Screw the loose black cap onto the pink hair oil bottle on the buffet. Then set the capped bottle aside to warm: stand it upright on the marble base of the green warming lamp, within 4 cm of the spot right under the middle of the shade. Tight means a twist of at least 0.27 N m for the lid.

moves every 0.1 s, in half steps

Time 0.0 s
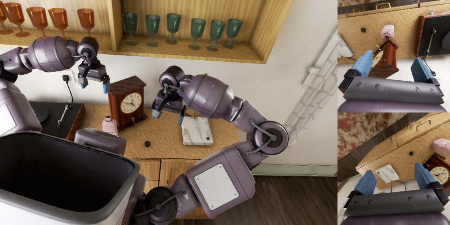C541 R514637396500600500404500526094e587611355 L435634436499600501403499526094e353610419

R500500500500500500460 L500500500500500500460
R499506502500502500460 L498500499500496500460
R496514507500506500460 L494502500500490500460
R490530517500512500500 L487504497500480500500
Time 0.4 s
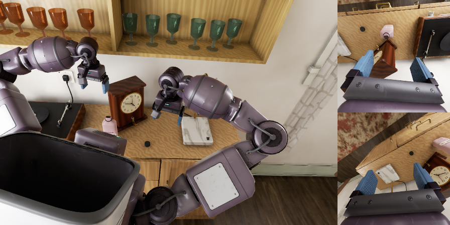C541 R514639397500600500404500529081e587611356 L434635436499600501402499521083e352610419

R482548527500518500462 L479508497500468500462
R477566537500524500500 L470510496500456500500
R473580547500528500500e483512546 L465510495498446501500
R470588549500532500500e478508549 L461510494498440499500
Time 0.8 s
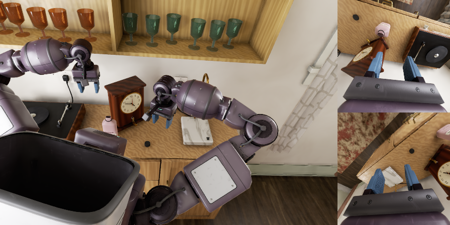C541 R509654406500600499411500546050e585613363 L427637435499600500401499486052e347612416

R468590550500534500500 L459512492499438498500
R468590550502534499500 L459512492500438500500
R469592554502534499500 L461512494501438502500
R470592551502534501500e468524558 L461512494500438500500
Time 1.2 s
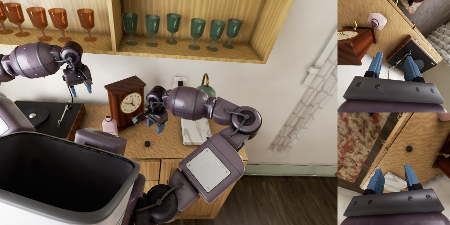C541 R502673417500600499426501567050e579617376 L419639433500600500418500443052e339615411

R470590551501534502500e465526557 L459512492500438500500
R468590552500534500500e462530558 L459512492498436501500e470526481
R468592552502534499500e460536558 L461512492498436501500e470528481
R472592549502530499500e463542555 L459514494500438500500
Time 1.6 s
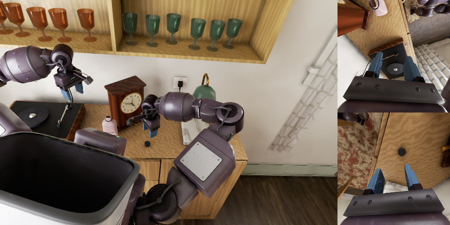C541 R495693428500600499445501583050e570624389 L410642431500600500452500412052e332620406

R476588542502526499500e465542549 L459512494501438502500
R482578532502522499500e471536539 L461512492501438502500
R487564522501516502500e479532528 L461512492500438500500
R491548513501508502500 L461512492500438500500
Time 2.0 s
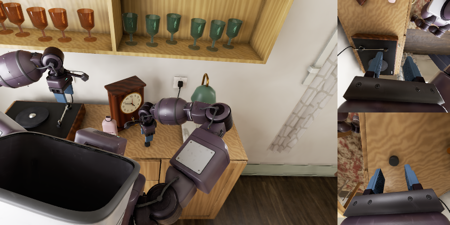C541 R491708434500600499458501591050e564632398 L401645430500600500497500400052e326625400

R498532507 L461512494500438500500
R501516502 L465510495500444500500
R500504500 L469508494500452500500
L476508496498464501500
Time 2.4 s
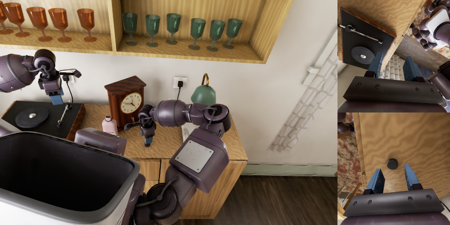C541 R491712434500600500458500591050e564635399 L394647428500600500535500406052e321630395

L485506498498478501500
L492502500500488500500
hold
hold
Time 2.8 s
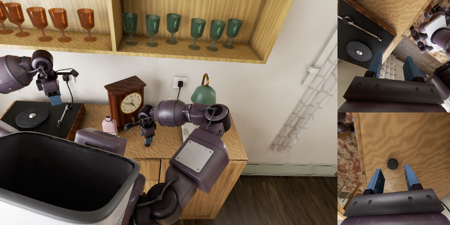C541 R491711434500600500458500591050e564635399 L392647428500600500543500410052e319631393

hold
R500502500500500500492
R502508499
R504516499
R505528497
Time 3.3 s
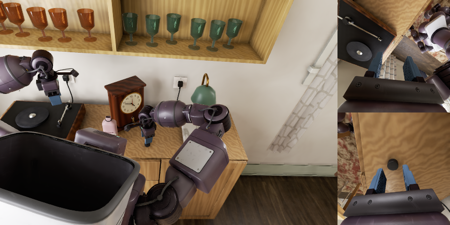C541 R491713434500600500458500591042e564635399 L392647428500600500542500409052e319631393

R505536497
R503538497
R502534499
R500526500
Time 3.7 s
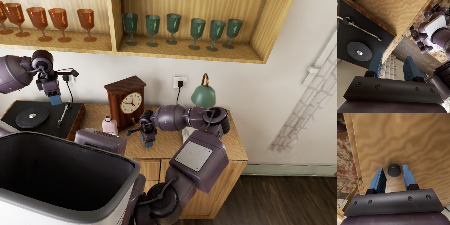C541 R492721434500600500458500591042e564640400 L393647428500600500542500409052e319631393

R500516500
R500508500
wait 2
R500500500500500500478
hold
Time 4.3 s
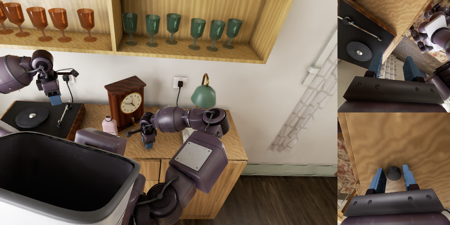C541 R492723434500600500458500591042e564641401 L392647428500600500542500409052e319631393

hold
hold
hold
R500502500
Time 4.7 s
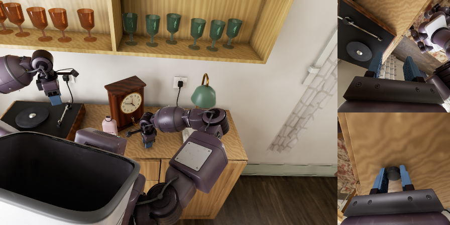C541 R492723434500600500458500591030e564641401 L392647428500600500542500409052e319631393

hold
hold
R498492501500502500500
R496480499501504502500e497484497
R487462499499506504500
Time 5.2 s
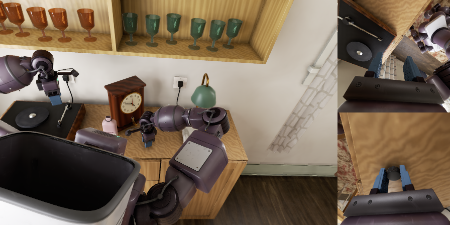C541 R492720434499600500460500591030e564640400 L393647429500600500542500409052e319631393

R477444500499510504500
R463428502498512507500
R452418500498514509500
R442412499498516509500e473456501
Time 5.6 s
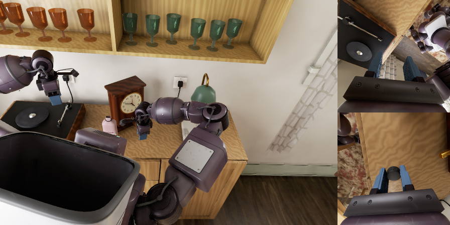C541 R483704434493600499468499595030e562634400 L393647429500600500542500409052e319631393

R437410498498516509500e466454503
R434410499498514509500e464456503
R436412501496516509500e464460503
R436414501496516509500
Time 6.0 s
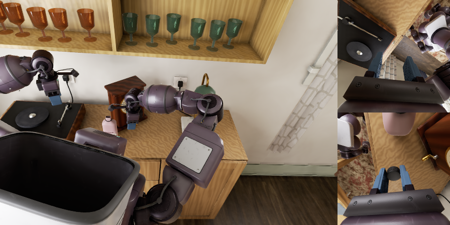C541 R469685434487599498480499598030e554624400 L393647429500600500542500409052e319631393

R434416501498516509500
R428430503498514509500
R425446506498514509500
R429468506498512509500
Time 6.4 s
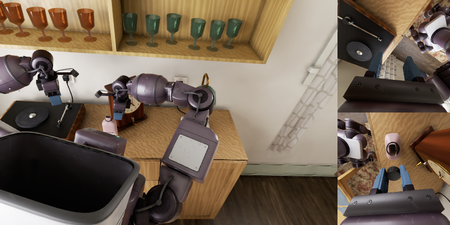C541 R454671434481598498491500600030e544618402 L392647428500600500542500409052e319631393

R438482506500510506500e451488511
R454492506499508504500
R470498504501506504500
R486502502
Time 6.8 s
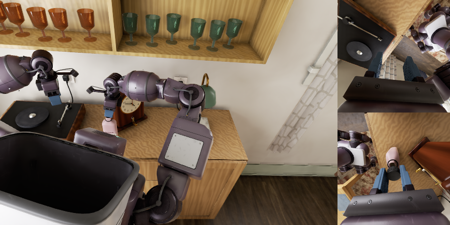C541 R445670435478597499496500600030e536617404 L392647428500600500542500409052e319630393

hold
hold
hold
hold
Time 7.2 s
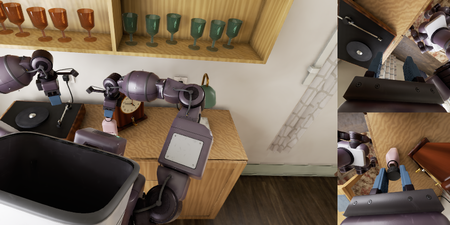C541 R445670435477597500496500600030e536617404 L392647428500600500542500409052e319631393

hold
hold
hold
R499508496
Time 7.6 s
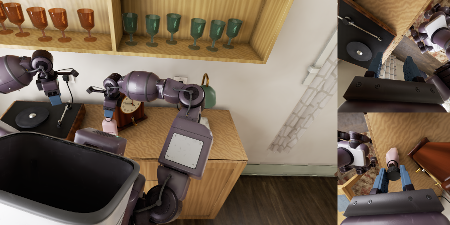C541 R445670435477597499496500600030e536617404 L392647428500600500542500409052e319631393

R498516494
R499518496
R500512500
R498508499
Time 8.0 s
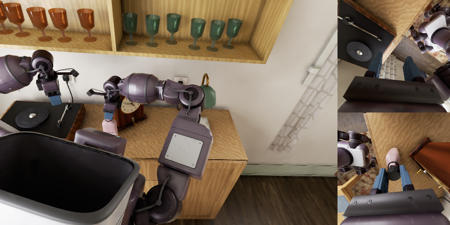C541 R445673435478597499496500600030e536618405 L393647428500600500542500409052e319631393

R494504500
R492502500
R494502500499500498500
R496502499500500492500
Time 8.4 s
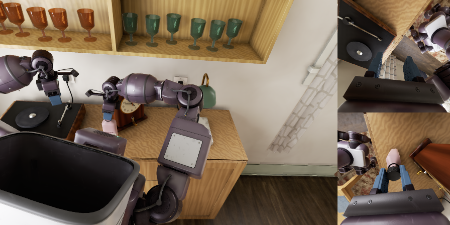C541 R444674434479598499496500600030e534618406 L393647428500600500542500409052e319631393

R498504501500500485500
R500506500501500481500
R500508500500500477500
R502506501500500477500
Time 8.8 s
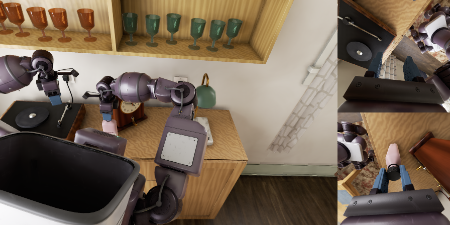C541 R444675434493600499496500600030e528616406 L393647428500600500542500409052e319631393

R500506500501500481500
R502504499501500489500
hold
hold
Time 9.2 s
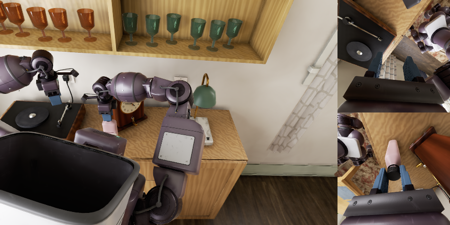C541 R444676434500600500496500600030e524615406 L393647428500600500542500409052e319631393

hold
R498500501500500500510
hold
R500500500
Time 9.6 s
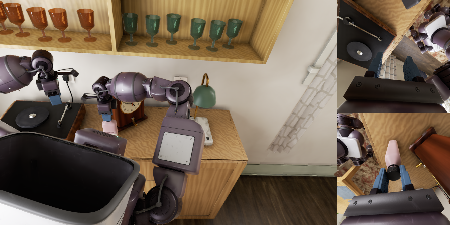C541 R444676434500600500496500600036e523615406 L392647428500600500542500409052e319631393

hold
R500500500501500502530
R500500500501500504500
R500502500500500506500
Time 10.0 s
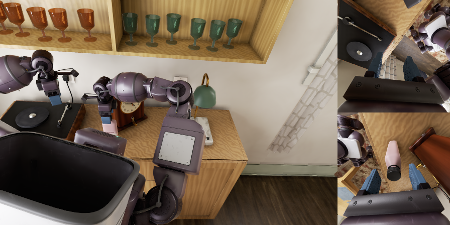C541 R444676434498600500496500600070e524615406 L392647428500600500542500409052e319631393

R502504501499502513500
R502506501499502521500e535510499
R504506499499502527500
R504508499498504532500 L502500499
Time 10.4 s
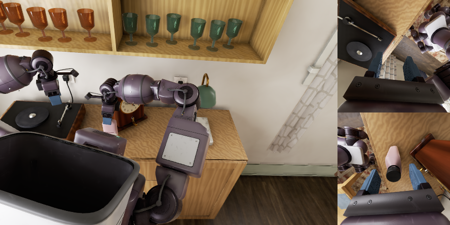C541 R444677434482598499497500600070e531617406 L392647428500600500542500409052e319630393

R504512501499504533500 L506502500500494500500
R504516501499502535500 L513502503500484500500
R504518501499500535500 L524502504500470500500
R506522500501500535500 L536504505500458500500
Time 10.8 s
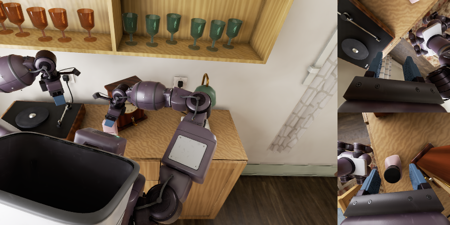C541 R445680435458591499499500600070e544626406 L396648429500600500556500417052e321629395

R508524500501500533500 L547506506498446501500
R508524500499500533500 L556506508498438501500
R506524500499500535500 L558506509500432500500
R506526498499500535500e547562492 L560506509500430500500
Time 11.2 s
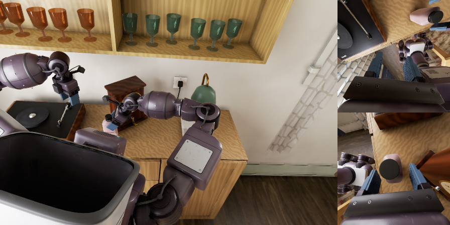C541 R447686435436577500499500600070e555639405 L408649431500600500587500451052e327625403

R504526499499500535500 L560506509500430500500
R500526500499500533500 L558506509500430500500
R498530501499500533500 L558508509500430500500
R496530499499500535500 L558506509500430500500
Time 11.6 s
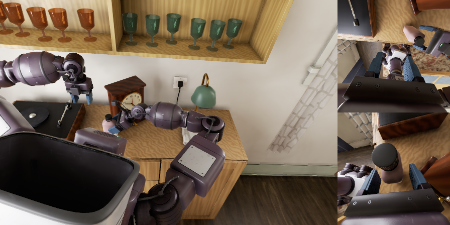C541 R447692435419559499499500600070e563654403 L421650433500600500600500501052e337620411

R496534499501500533500 L560506509500430500500e552472532
R496536499501500533500 L560506509500432500500e548470526
R492544500500500531500 L558506509500432500500e548472524
R487552499499500529500 L558506507500432500500
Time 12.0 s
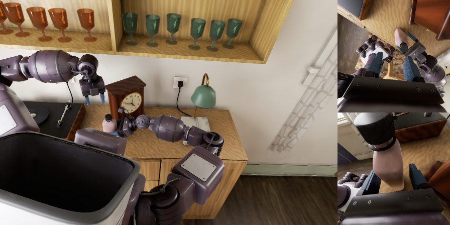C541 R445700435408538499499500600070e567676400 L434652435500600500587500550052e347614418

R487554499500500523500 L552506507500440500500
R489550499499500519500 L541506506500452500500
R490536501499500513500 L528502503500466500500
R491524498500500506500 L517502502499478498500
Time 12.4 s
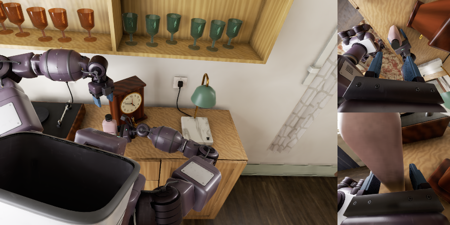C541 R443709435404526499499500600070e564695396 L442652436500600500567500575052e356611422

R496510501
R499506498 L502502501500498500500
hold
L500500500
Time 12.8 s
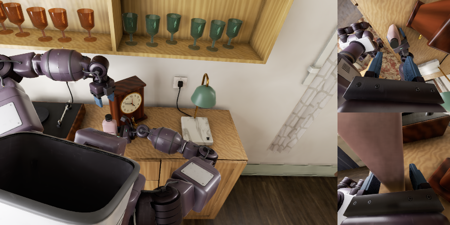C541 R443710434403526499499500600070e564697395 L442653436500600500565500576052e357610422

hold
hold
R502498501501500502465
R503498503
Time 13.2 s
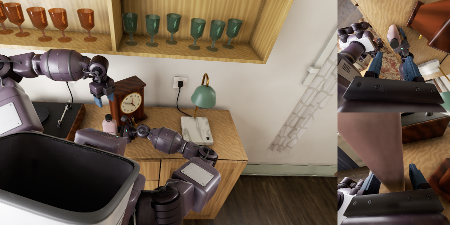C541 R443710435403525499499500600070e564697395 L442653436500600500565500576052e357610422

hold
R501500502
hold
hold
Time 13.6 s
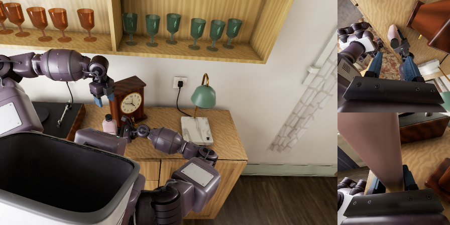C541 R443710435403525499499500600040e564698395 L442653436500600500565500576052e357610422

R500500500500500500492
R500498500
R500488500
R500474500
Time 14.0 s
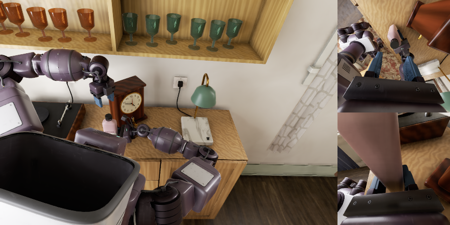C541 R444709435403526499499500600040e564697395 L442653436500600500565500576052e357611422

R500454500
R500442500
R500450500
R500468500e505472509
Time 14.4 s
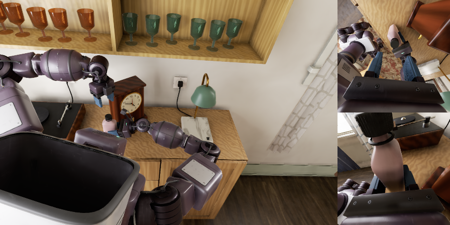C541 R443698435403526499499500600042e565690397 L442653436500600500565500576052e357610422

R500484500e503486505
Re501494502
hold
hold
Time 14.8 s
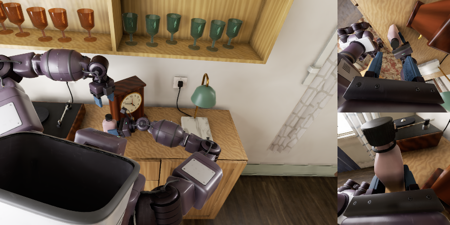C541 R443697435403525499499500600042e566688398 L442652436500600500565500576052e357611422

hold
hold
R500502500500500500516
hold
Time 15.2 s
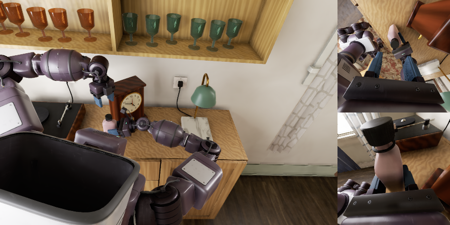C541 R443697435403525499499500600040e565688398 L442653436500600500565500576052e357611422

hold
hold
hold
hold
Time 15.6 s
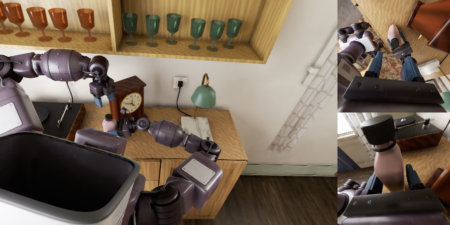C541 R443697435403525499499500600056e565688398 L442653436500600500565500576052e357611422

hold
hold
hold
R500510500
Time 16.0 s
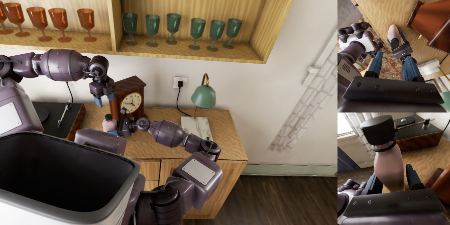C541 R443697435403525499499500600056e565688398 L442653436500600500565500576052e357611422

R500524500
R500542500
R500554500
R499550498
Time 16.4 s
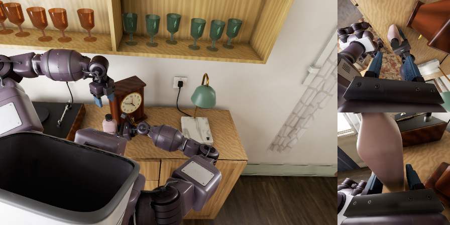C541 R443707435403525499499500600056e565694396 L442653436500600500565500576052e357611422

R500536500
R500518500
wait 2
R500500500500500500477
hold
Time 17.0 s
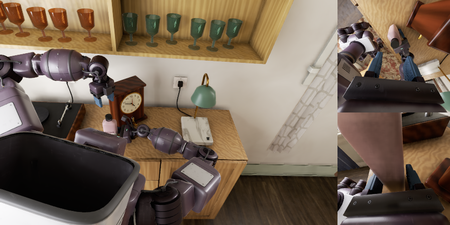C541 R443710435403525499499500600056e564698395 L442653436500600500565500576052e357611422

hold
hold
hold
hold
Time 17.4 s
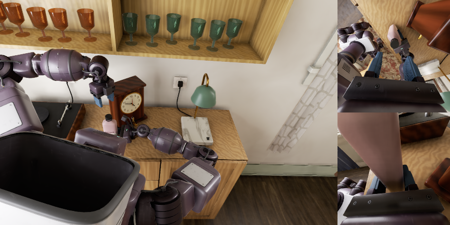C541 R443710435403525499499500600040e564698395 L442653436500600500565500576052e357611422

hold
hold
R500488500500498500490
R500474500
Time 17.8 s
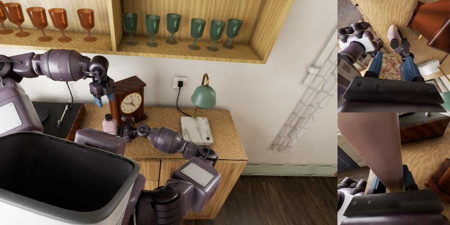C541 R443709435403525498498500600040e564698395 L442653436500600500565500576052e357611422

R500452500
R500442500
R500448500
R500464500
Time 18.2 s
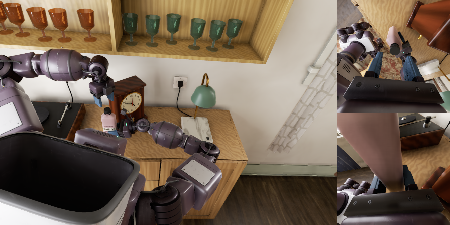C541 R443699435403526498498500600040e565690397 L442653436500600500565500576052e357610422

R500482500
R500492500
hold
hold
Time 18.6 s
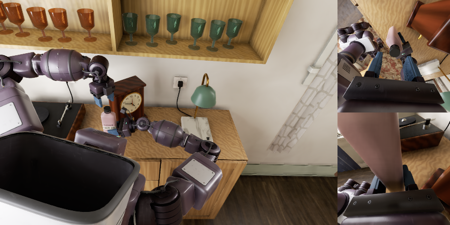C541 R443697435403525498498500600039e565689397 L442653436500600500565500576052e357611422

L502508499500500500490
L502518501
L504530501498500501500
L504540501e502506506
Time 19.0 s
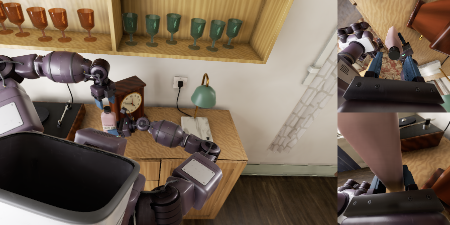C541 R443697435403525498498500600039e565689397 L443657436500600500565500576045e357612423

L504540501
L502534501
L500526500
L500518500
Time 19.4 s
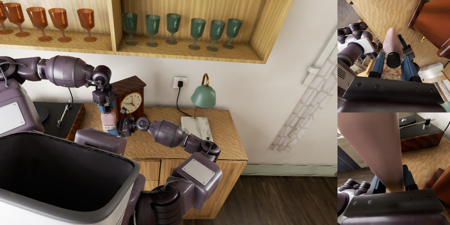C541 R443697435403525498498500600039e565689398 L443664436500600499565501576042e358613424

L500508500
hold
hold
L500500500500498500478
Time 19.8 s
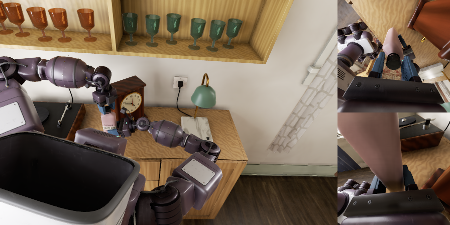C541 R443697435403525498498500600039e565689397 L443665436500600500565500576042e358614425

hold
L500500500500500500500
hold
hold
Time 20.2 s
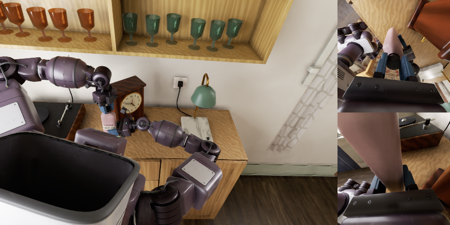C541 R443697435403525498498500600039e565689397 L443665436500600500564500576030e358614425

hold
hold
hold
L500502500500522500500
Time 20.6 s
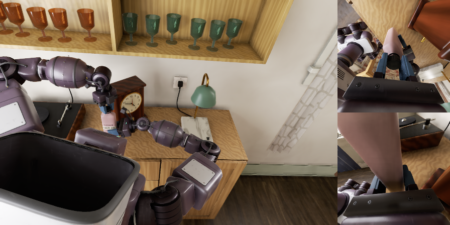C541 R443697435403525498498500600039e565689397 L443665436500600500566500575030e358614425

L500504500500548500500
L500504500500576500500e500510506
L500502500502596499500
L499502498501604498500
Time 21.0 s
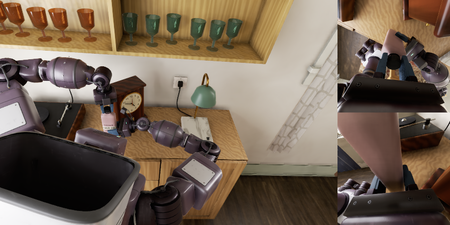C541 R443697435403525498498500600039e565689398 L443665436499600500597501525030e358616426

L500502500499606498500e498514507
L500502500499608498500
L502502499501608498500
L500504500501608498500e498516507
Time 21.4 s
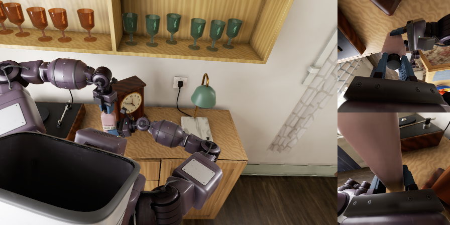C541 R443697435403526498498500600039e565689398 L443665436499600500586501449030e357619428

L500504500499608498500
L500502500499608498500
L500502500499608498500e498516507
L500502500499606498500
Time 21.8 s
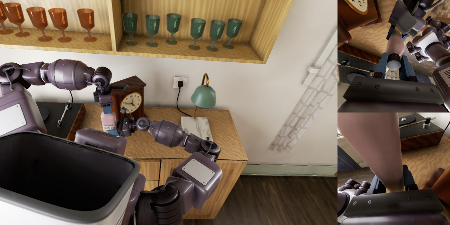C541 R443697435403526498498501600039e565689398 L443665437499600501524501403030e357622429

L499502498499606498500e495516505
L499502498499608498500
L499502498499608498500e497514505
L500504500499608498500
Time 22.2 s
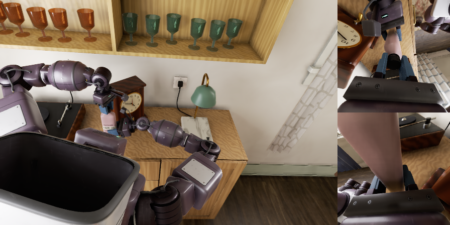C541 R443697435403526498498501600039e565689398 L443666436500600501448501415030e357626431

L500504500500608500500e500516506
L500502500500608500500
L499502498498608501500e500514506
L500504500498606501500
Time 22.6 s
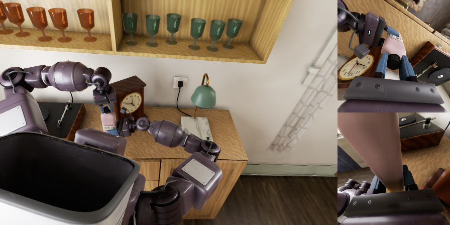C541 R443697435403526498498501600039e565689398 L443666436501600501402501478030e357629432

L500504500500606500500
L500502500500608500500e502518508
L499502498500604500500
L500502500500586500500e501510504
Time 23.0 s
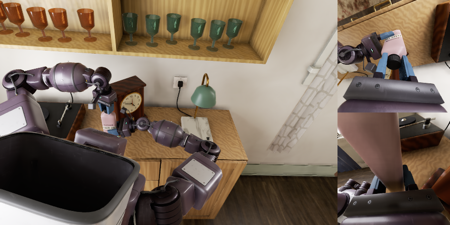C541 R443697435403526498498501600039e565689398 L443666436501600501414501551030e357632433

L500504500498566501500
L500502500498556501500
L500502500500552500500
L499502498500540500500
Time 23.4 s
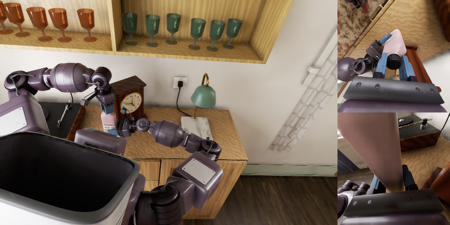C541 R443697435403526501501500600040e566687398 L443666436501600500438500579031e358634434

hold
L500502500500510500500
hold
L501502498500508500512
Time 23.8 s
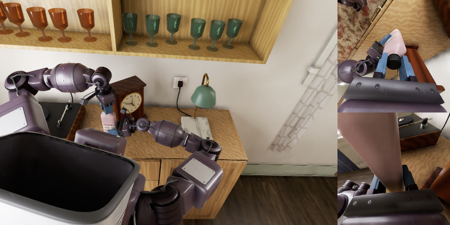C541 R443697435403526501501500600039e566687398 L443666437500600500440501580030e358635434

hold
hold
hold
R499496496501494502500
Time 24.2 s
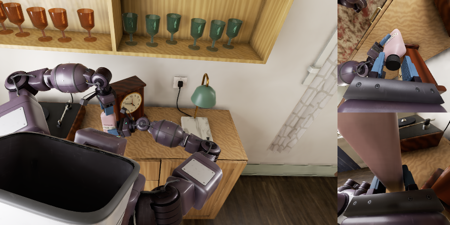C541 R443697435403525498498500600039e565688397 L443666436500600499442501582042e358635435

hold
L500498500
hold
hold
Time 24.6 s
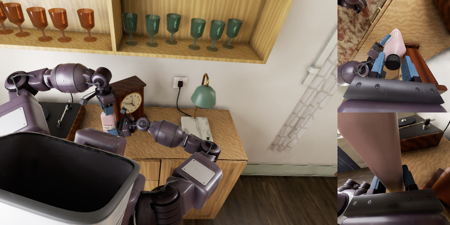C541 R443697435403525499499500600039e565689397 L443666436500600499443501582042e358635435

hold
L500488500500500500518
L499476498e501484496
R507498502500502500500 L492464492e495476489
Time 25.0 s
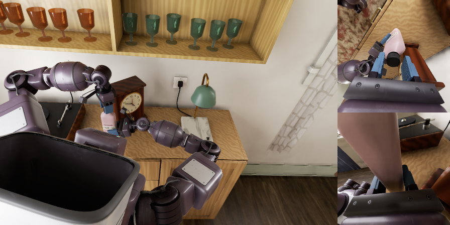C541 R443697435403525499499500600039e565689397 L443663436500600499443501582044e358634434

R516498504500506500500 L481456484
R527498507500510500500 L469458475
R538498511500514500500e532482481 L460466467
R552498515501518502500e543476474 L453474465
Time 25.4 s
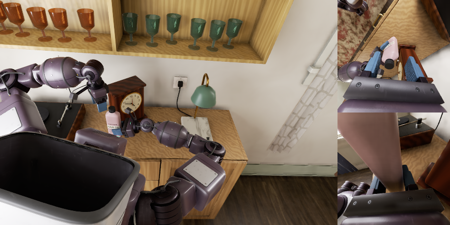C541 R450697437404526507507500600039e570686395 L436655431501600499443501582060e353630430

R563498518501524502500e551470466 L455476464
R574500520500528500500 L466482474
R582498522500530500500 L479488483
R585500523500530500500 L492494492
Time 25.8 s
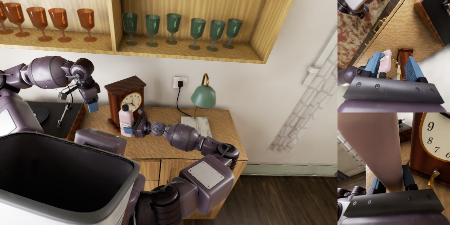C541 R466697441407525527528500596039e582679386 L430651426501600500443501582060e346628425

R585500523500530500500 L497498497
R585498525500530500500
R585496523500530500500
R585498523500530500500
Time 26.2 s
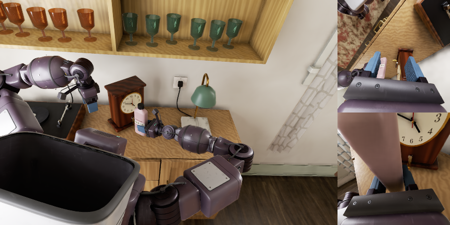C541 R484697446415525547549500587039e591667377 L430651425501600499443501582060e346628424

R585498523500530500500
R585498523500532500500
R587498522500532500500
R587498522500532500500
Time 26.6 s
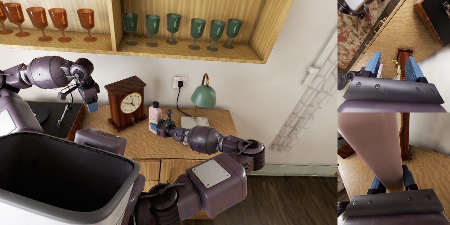C541 R503697451429525565568501574039e595652370 L429651425501600499443501582060e346628424

R587500522500530500500
R587498522499530498500
R586498521499530498500 L500500500
R586496521502532499500
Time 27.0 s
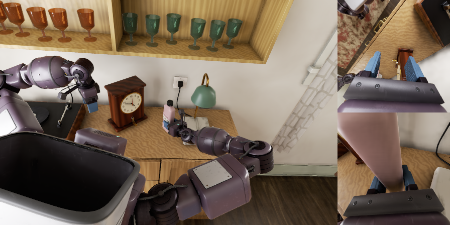C541 R521697456445526579582500557039e597645363 L430651425501600499443501582060e346628424

R588500520502532499500
R586506521500530500500e504484482
R586510521500530500500
R586508519500532500500
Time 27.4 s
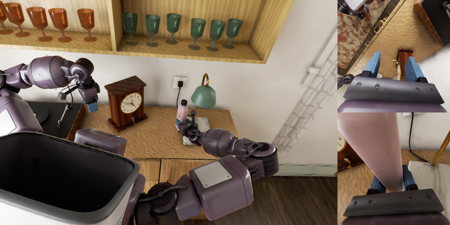C541 R540699460465526590593500536039e599642359 L430651425501600499443501582060e346628424

R588506518500532500500
R581502518500528500500
R573498516502526499500
R559498511502522499500
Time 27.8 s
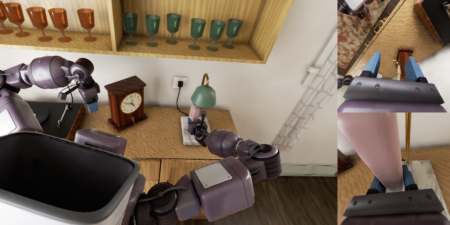C541 R557700464484526595599500516039e599642356 L430651426501600499443501582060e346628424

R546498509500516500500
R531498508500510500500e497492503
R520498505500508500500
R509502502
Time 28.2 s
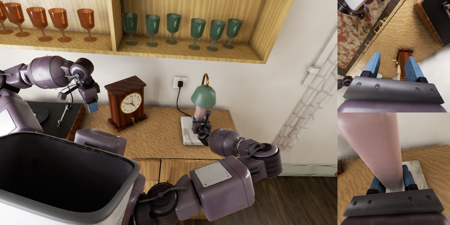C541 R563700465492526596600501509039e599640356 L430651426501600499443501582060e346628424

R502506499
R499510498
R498508499502500499500
R500504500
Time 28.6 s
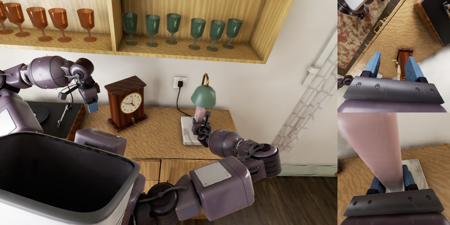C541 R563702465492526596600500508039e599641357 L430651426500600499443501582060e346628424

R500500500
hold
hold
R500502500
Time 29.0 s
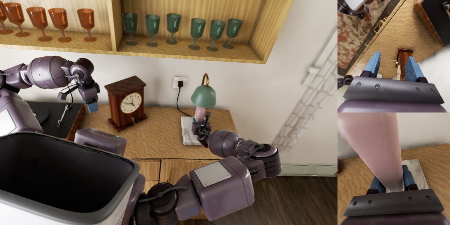C541 R563702465492525596600500508039e599642357 L430651425501600499443501582060e346628424

R500504500
R500506500
hold
hold
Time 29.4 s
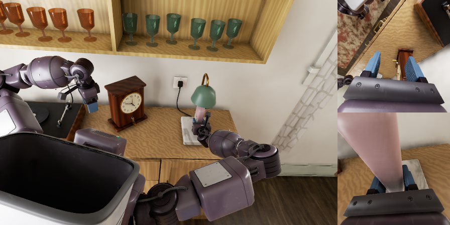C541 R563702465492525596600500508039e599642357 L430651425500600499443501582060e346628424

R500506500498500499512
hold
hold
hold
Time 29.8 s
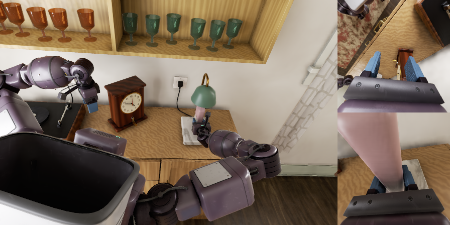C541 R563702465492525596600500508044e599642357 L430651425500600499443501582060e346628424

hold
hold
R498496494500500500528
R500496485
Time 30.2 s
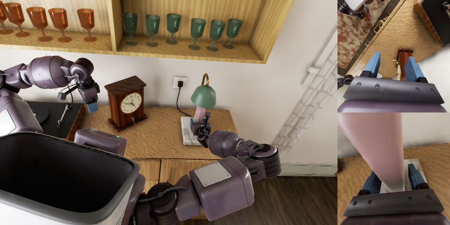C541 R563702464492526596600500508073e599642357 L430651425501600499443501582060e346628424

R503498472
R505494455
R506488438
R507486426
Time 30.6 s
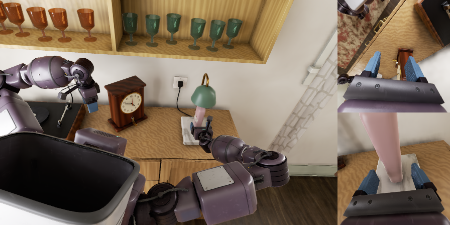C541 R564700454492526596600500508079e602641348 L430651425501600499443501582060e346628424

R507488424
R507490432
R505492449
R503494466
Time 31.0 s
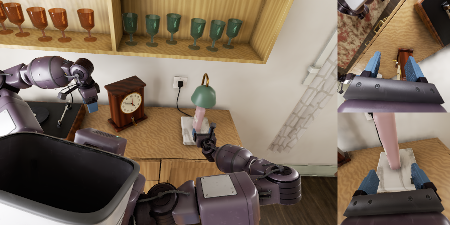C541 R565698441492526596600500508079e604640334 L430651425501600499443501582060e346628424

R501498481
hold
hold
hold
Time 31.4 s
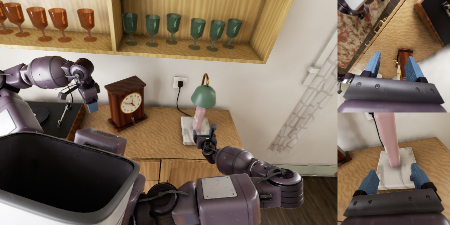C541 R565698439492526596600500508079e605640331 L430651425501600499443501582060e346628424

hold
R500500500
hold
hold
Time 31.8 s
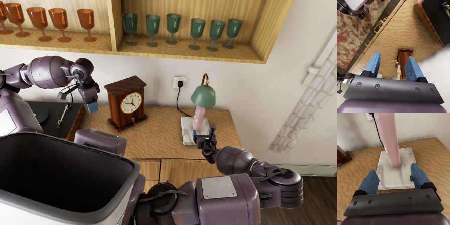C541 R565698439492526596600500509079e605640331 L430651425501600499443501582060e346628424

hold
hold
hold
hold
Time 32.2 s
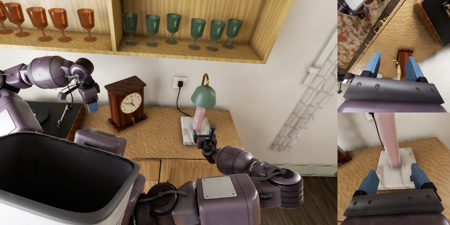C541 R565698439492526596600500509079e605640331 L430651425501600499443501582060e346628424

done
